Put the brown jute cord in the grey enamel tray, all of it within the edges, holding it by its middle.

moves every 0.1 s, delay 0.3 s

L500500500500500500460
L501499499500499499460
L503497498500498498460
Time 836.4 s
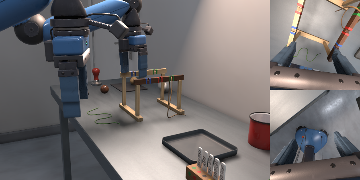C515 R473545383502600500504500400094e397511369 L499555499504600499559497420094e423515474

L506496497501495497500
L509495496502493496500
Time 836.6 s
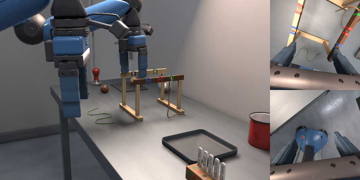C515 R473545383502600500504500400094e397511369 L499555499505600499560497420094e422515474

L512492494502491495460
L515490493502488493467
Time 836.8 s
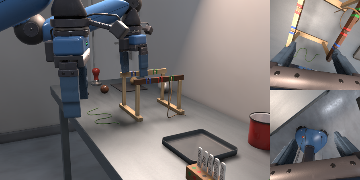C515 R473545383502600500504500400094e397511369 L500555499506600500561496421089e422515474

L517490491503486492500
L517491491503485492500
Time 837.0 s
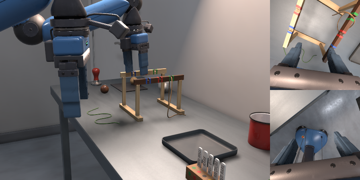C515 R473545383502600500504500400094e397511369 L502553498509600502566495425060e422515474

L518492491503485493500
L519494491504485494500
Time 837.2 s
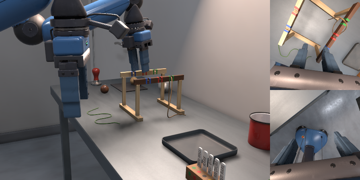C515 R473545383502600500504500400094e397511369 L507551495516599506574492434034e423515472

L519498491505485496500
L518503491505484497500
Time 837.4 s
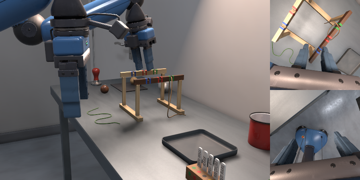C515 R473545383502600500504500400094e397511369 L509549494519598509580490440034e423515472

L518505490505484498500
L517505490506484499500
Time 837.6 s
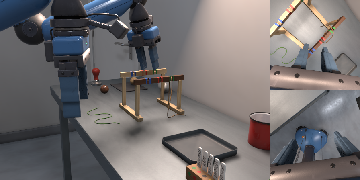C515 R473545383502600500504500400094e397511369 L515548492522596516587489452034e426514470

L517505490506484500500
L517506490505485500500
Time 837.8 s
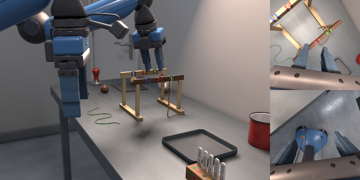C515 R473545383502600500504500400094e397511369 L518549490521595521591488460034e427513469

L515505492504486500500
L512504494503488500500
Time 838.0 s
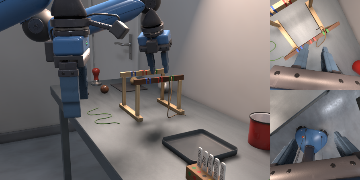C515 R473545383502600500504500400094e397511369 L522551487517594530596490474034e434510466

L509503495503492499500
L505502496502495499500
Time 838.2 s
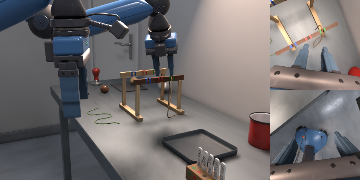C515 R473545382502600500504500400094e397511369 L526552485514593535598491484034e439508465

L502501498501497500500
R499499500
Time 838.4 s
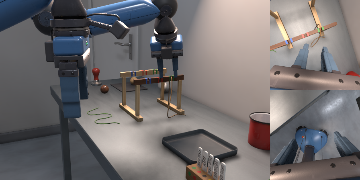C515 R473545382502600500504500400094e397511369 L528553485512592537599491490034e441507464

hold
hold
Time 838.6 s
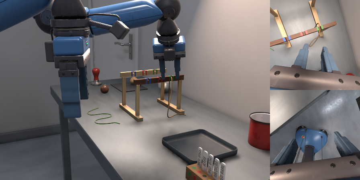C515 R473545383502600500504500400094e397511369 L529553484511592539599491493034e443505463

L500501500
L501506501
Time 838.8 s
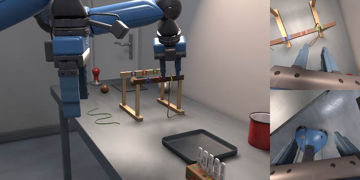C515 R473545383502600500504500400094e397511369 L529553484511592539599491494034e443505463

L501512503
L502521505
L503528507499499500500
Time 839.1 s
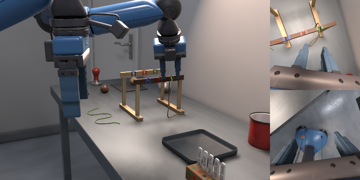C515 R473545383502600500504500400094e397511369 L529554484511592539599491494034e443505463

L503528509
L503524510
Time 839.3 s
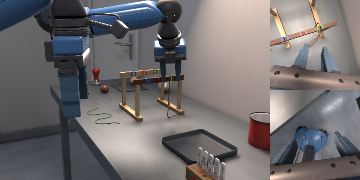C515 R473545382502600500504500400094e397511369 L529556484511592539599491494034e443505463

L503520509
L502517507500500500466
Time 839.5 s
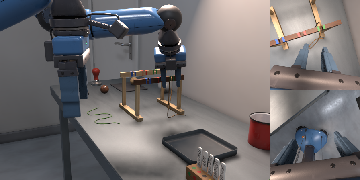C515 R473545382502600500504500400094e397511369 L530564486510592538599491495034e445504464

L501511505
L500506503
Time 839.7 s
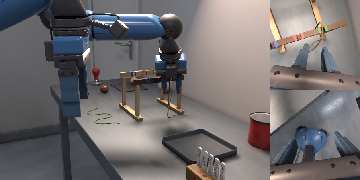C515 R473545383502600500504500400094e397511369 L531569489510592538599491495034e446503465

L500503501
hold
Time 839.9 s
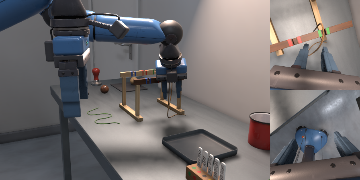C515 R473545383502600500504500400094e397511369 L531572490510592538599492495034e447503466

hold
hold
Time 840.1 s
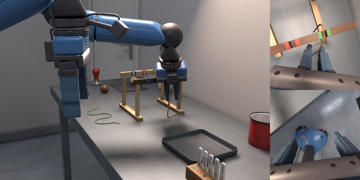C515 R473545383502600500504500400094e397511369 L531574490510592538599491495006e448502466

hold
hold
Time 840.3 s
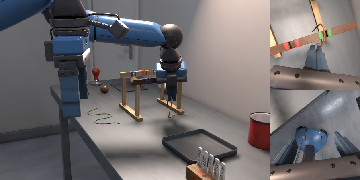C515 R473545383502600500504500400094e397511369 L531574490510592538599491495004e448502466

hold
L499496499501500499500
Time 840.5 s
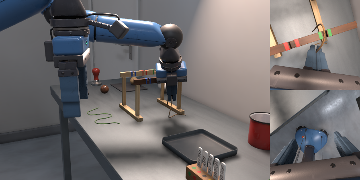C515 R473545383502600500504500400094e397511369 L531574490510592538599491495004e448502466

L499492498
L498487495
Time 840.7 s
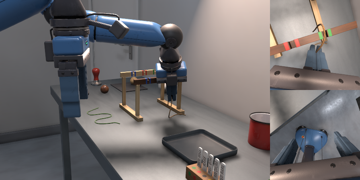C515 R473545383502600500504500400094e397511369 L531574490510592538599491495004e448502466

L499482493499499499500
L499477491497498498500
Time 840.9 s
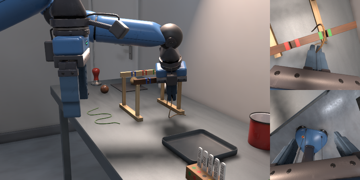C515 R473545383502600500504500400094e397511369 L531573490511592539599491495004e446503465

L500473490495496497500
L502470489494494496500
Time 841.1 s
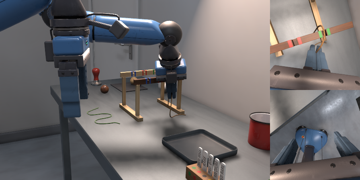C515 R473545383502600500504500400094e397511369 L531570489511592539599490495004e445504465

L503468489492492495500
L504468490490491493500
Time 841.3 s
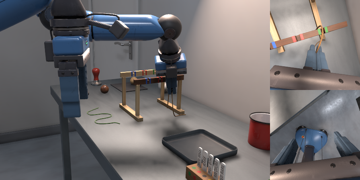C515 R473545383502600500504500400094e397511369 L531566487512592537599488496004e444505465

L505468491489490493500
L506468491489489493500
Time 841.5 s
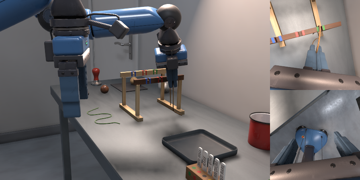C515 R473545383502600500504500400094e397511369 L532557484514594532599484503004e443505465

L507468491489489492500
L506470489489489492500
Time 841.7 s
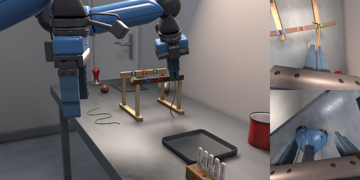C515 R473545383502600500504500400094e397511369 L532550482517595526597479512004e443505466

L506474486490488493500
L506479482490488494500
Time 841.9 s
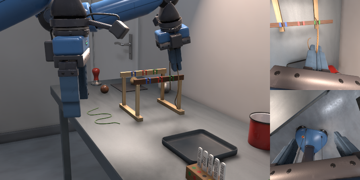C515 R473545383502600500504500400094e397511369 L534543480521596519594475522004e444505466

L506483478490487495500
L505490474491486497500
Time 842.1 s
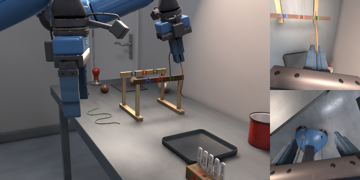C515 R473545383502600500504500400094e397511369 L535537478525596514590472532004e444504466

L505495471491486498500
L505501468491486498500
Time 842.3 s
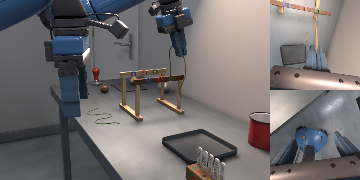C515 R473545383502600500504500400094e397511369 L536534475528596510587471540004e445504466

L505505466491485499500
L504509465492485499500
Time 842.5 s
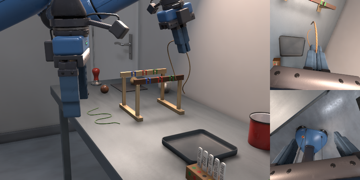C515 R473545383502600500504500400094e397511369 L538531467529595506580472554004e446503464

L505511465492485499500
L504515465491485499500
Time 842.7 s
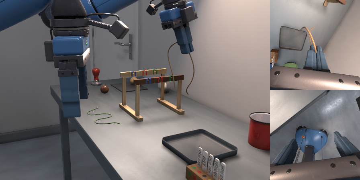C515 R473545383502600500504500400094e397511369 L539531462530595503575474561004e446503463

L505517466491485498500
L505519466492485498500
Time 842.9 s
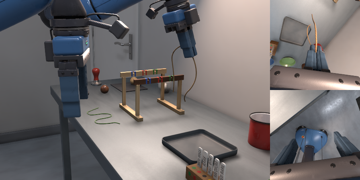C515 R473545383502600500504500400094e397511369 L540534452531595501565479573004e446503459

L505520466492485498500
L504519468492485498500
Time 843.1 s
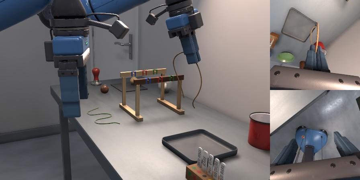C515 R473545383502600500504500400094e397511369 L541536447531595498558482580004e446503457

L504517471492487499500
L503514476493489499500
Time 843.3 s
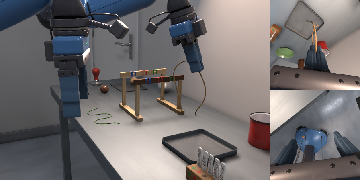C515 R473545383502600500504500400094e397511369 L542541439533594496548487587004e446503455

L502511481495491499500
L502508487497494499500
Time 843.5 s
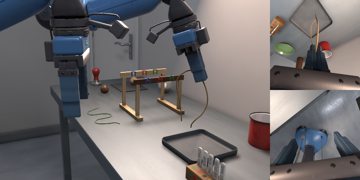C515 R473545383502600500504500400094e397511369 L543546430535594494535493593004e446502451

L501505491498496499500
L500502495
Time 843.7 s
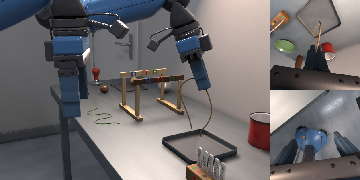C515 R473545382502600500504500400094e397511369 L544549425536593493527497596004e446502450

L500500499499500500500
hold
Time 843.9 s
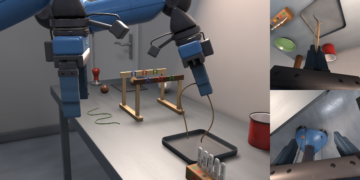C515 R473545382502600500504500400094e397511369 L544550423536593492524498597004e446501449

hold
hold
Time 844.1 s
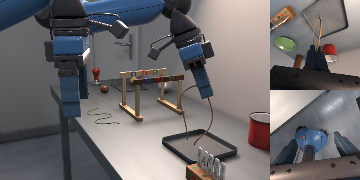C515 R473545383502600500504500400094e397511369 L544551422537593492522499597004e446501449

hold
hold
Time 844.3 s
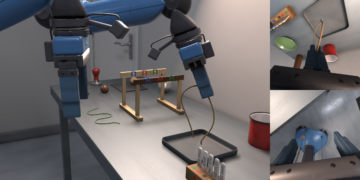C515 R473545383502600500504500400094e397511369 L545551422537593491523500597004e446501449

hold
hold
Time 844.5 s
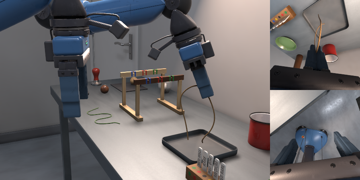C515 R473545383502600500504500400094e397511369 L545551422537593491523500597004e446501449

hold
hold
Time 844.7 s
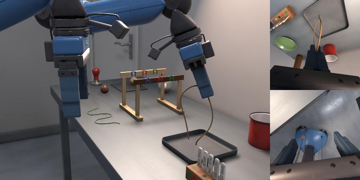C515 R473545383502600500504500400094e397511369 L545551422537593492523500597004e446501449

hold
hold
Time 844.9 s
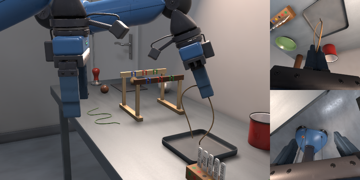C515 R473545383502600500504500400094e397511369 L545551422537593492523500597004e446501449

hold
hold
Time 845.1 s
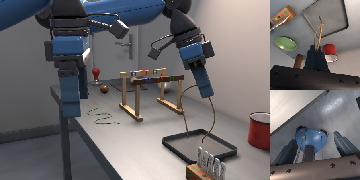C515 R473545383502600500504500400094e397511369 L545551422537593492523500597004e446501449

hold
hold
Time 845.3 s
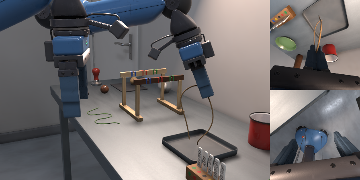C515 R473545383502600500504500400094e397511369 L545551422537593492523500597004e446501449

hold
hold
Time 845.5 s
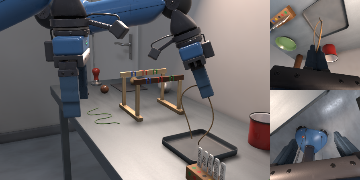C515 R473545383502600500504500400094e397511369 L545551422537593492523500597004e446501449

hold
hold
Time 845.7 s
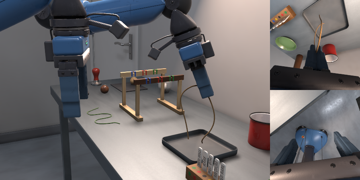C515 R473545383502600500504500400094e397511369 L545551422537593492523500597004e446501449

hold
hold
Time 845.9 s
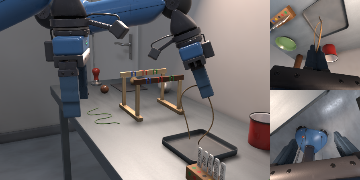C515 R473545383502600500504500400094e397511369 L545551422537593492523500597004e446501449

hold
hold
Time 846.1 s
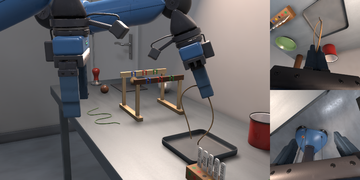C515 R473545383502600500504500400094e397511369 L545551422537593492523500597004e446501449

hold
hold
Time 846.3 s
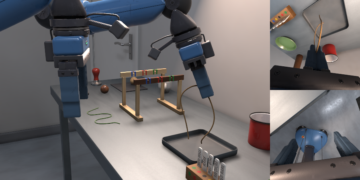C515 R473545383502600500504500400094e397511369 L545551422537593492523500597004e446501449

hold
hold
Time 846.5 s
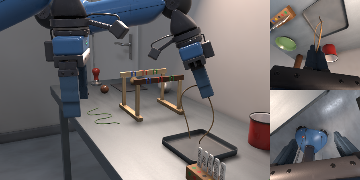C515 R473545383502600500504500400094e397511369 L545551422537593492523500597004e446501449

hold
hold
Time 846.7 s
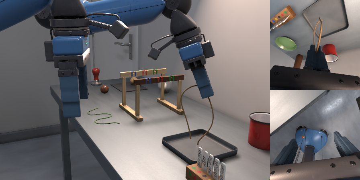C515 R473545383502600500504500400094e397511369 L545551422537593492523500597004e446501449

hold
hold
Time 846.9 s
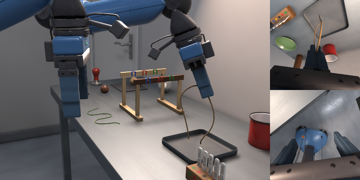C515 R473545383502600500504500400094e397511369 L545551422537593492523500597004e446501449

hold
hold
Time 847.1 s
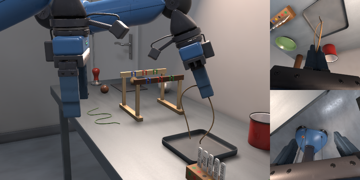C515 R473545383502600500504500400094e397511369 L545551422537593492523500597004e446501449

hold
hold
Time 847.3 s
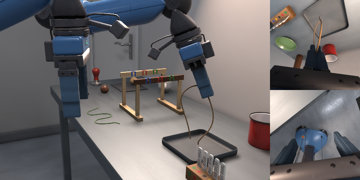C515 R473545383502600500504500400094e397511369 L545551422537593492523500597004e446501449

hold
hold
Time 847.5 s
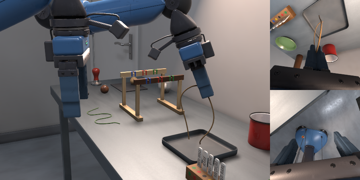C515 R473545383502600500504500400094e397511369 L545551422537593492523500597004e446501449

hold
hold
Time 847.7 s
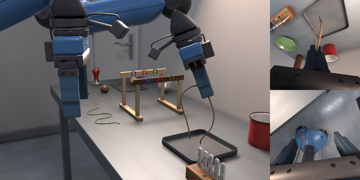C515 R473545383502600500504500400094e397511369 L545551422537593492523500597004e446501449

hold
hold
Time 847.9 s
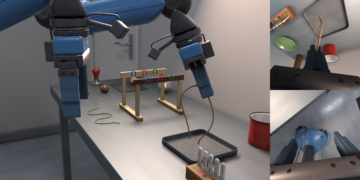C515 R473545383502600500504500400094e397511369 L545551422537593492523500597004e446501449

hold
hold
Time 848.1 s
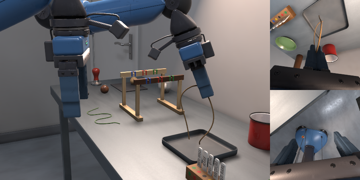C515 R473545383502600500504500400094e397511369 L545551422537593492523500597004e446501449

hold
hold
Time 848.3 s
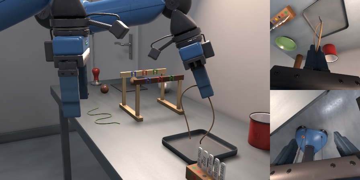C515 R473545383502600500504500400094e397511369 L545551422537593492523500597004e446501449

hold
hold
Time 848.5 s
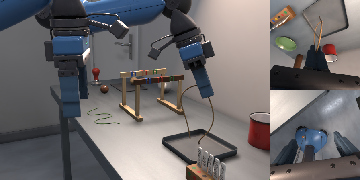C515 R473545383502600500504500400094e397511369 L545551422537593492523500597004e446501449

hold
hold
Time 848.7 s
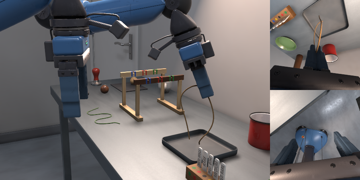C515 R473545383502600500504500400094e397511369 L545551422537593492523500597004e446501449

hold
hold
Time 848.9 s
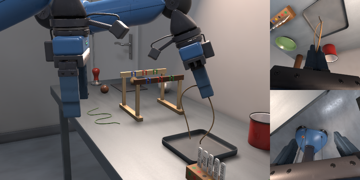C515 R473545383502600500504500400094e397511369 L545551422537593492523500597004e446501449

hold
hold
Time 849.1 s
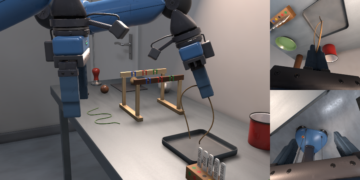C515 R473545383502600500504500400094e397511369 L545551422537593492523500597004e446501449

hold
hold
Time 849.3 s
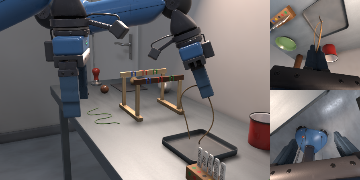C515 R473545383502600500504500400094e397511369 L545551422537593492523500597004e446501449

hold
hold
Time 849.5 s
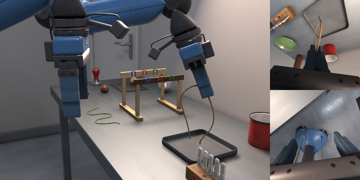C515 R473545383502600500504500400094e397511369 L545551422537593492523500597004e446501449

hold
hold
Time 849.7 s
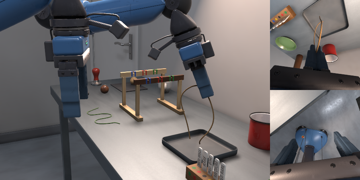C515 R473545383502600500504500400094e397511369 L545551422537593492523500597004e446501449

hold
L500504502
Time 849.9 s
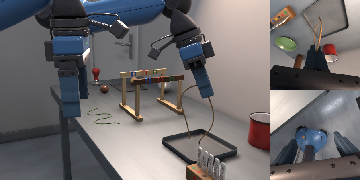C515 R473545383502600500504500400094e397511369 L545551422537593492523500597004e446501449

L500509504
L501515506
L502521509500500499500
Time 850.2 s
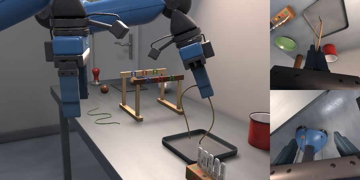C515 R473545383502600500504500400094e397511369 L545552422537593492523500597004e446501449

L503526511
L503529512500500499500
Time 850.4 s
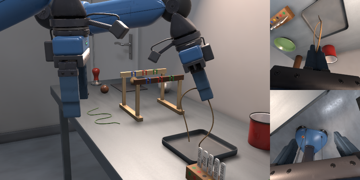C515 R473545382502600500504500400094e397511369 L545555424537593492523500597004e446502450

L503529513500499498500
L503529512
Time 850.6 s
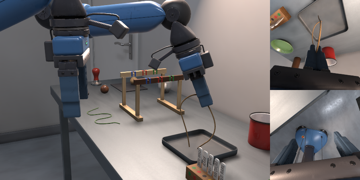C515 R473545383502600500504500400094e397511369 L546561426537592492523500597004e446502451

L503529512499500499500
L503527512499500499500
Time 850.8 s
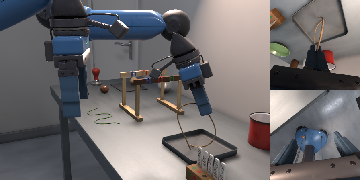C515 R473545383502600500504500400094e397511369 L546567429539592492522500598004e447502452

L502525511500500499500
L502524509500500499500
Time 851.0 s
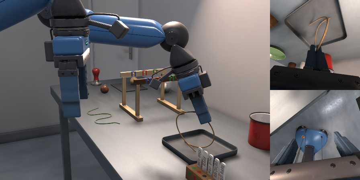C515 R473545383502600500504500400094e397511369 L547572431539592492522500598004e447501452

L502519507
L501514506500500499520
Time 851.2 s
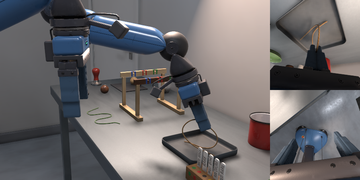C515 R473545383502600500504500400094e397511369 L548580434540591491522500598004e450499453

L500509503
L499505502
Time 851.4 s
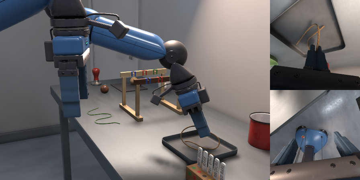C515 R473545383502600500504500400094e397511369 L548584435540591491522500598004e452498453

L500501501
hold
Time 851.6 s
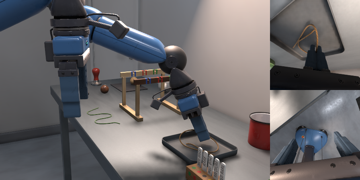C515 R473545383502600500504500400094e397511369 L548587436541591491522500598004e454496454

hold
hold
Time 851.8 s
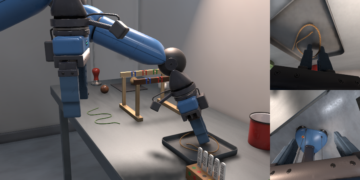C515 R473545383502600500504500400094e397511369 L548587437541591491522500598024e456495454

hold
hold
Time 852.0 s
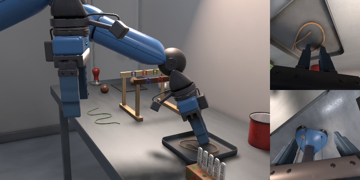C515 R473545383502600500504500400094e397511369 L548587437541591491522500598024e456494454

L500495500
L500489500500500500536
L498479500
L495470500
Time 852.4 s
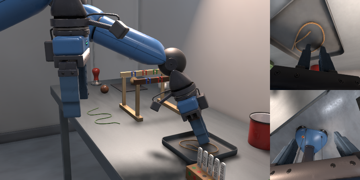C515 R473545383502600500504500400094e397511369 L548587437541591491522500598024e456495454

L491461502
L488455503
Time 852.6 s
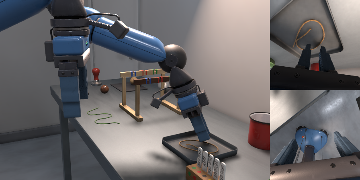C515 R473545383502600500504500400094e397511369 L548582437541591491522500598024e451499454

L486454503
L487459503
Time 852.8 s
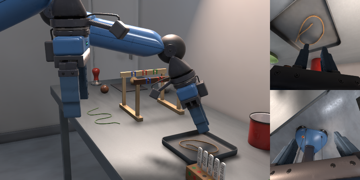C515 R473545383502600500504500400094e397511369 L546574437541591491522500598047e445503455

L490469502
L494480502
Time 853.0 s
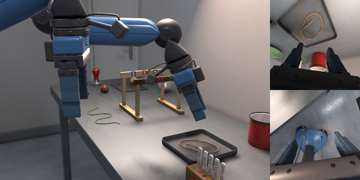C515 R473545383502600500504500400094e397511369 L544566437541591491522500598060e443505456

L497491501
hold
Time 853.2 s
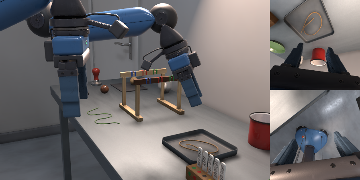C515 R473545383502600500504500400094e397511369 L541557438541591491522500598060e438508457

hold
hold
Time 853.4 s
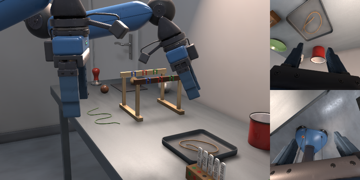C515 R473545383502600500504500400094e397511369 L540554438541591491522500598060e438508457

L500499500
hold
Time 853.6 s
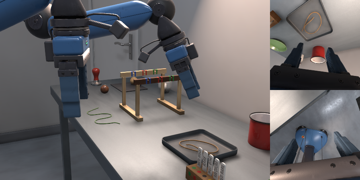C515 R473545383502600500504500400094e397511369 L540554438541591491522500598060e438508457

hold
hold
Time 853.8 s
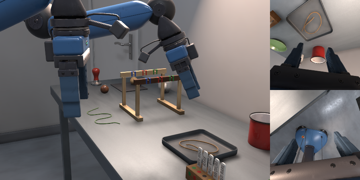C515 R473545383502600500504500400094e397511369 L540554438541591491522500598060e438508457

hold
hold
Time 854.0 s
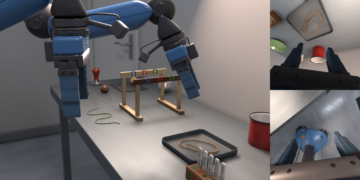C515 R473545383502600500504500400094e397511369 L540554438541591491522500598060e438508457

hold
hold
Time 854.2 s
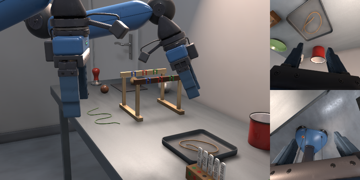C515 R473545383502600500504500400094e397511369 L540554438541591491522500598060e438508457

done
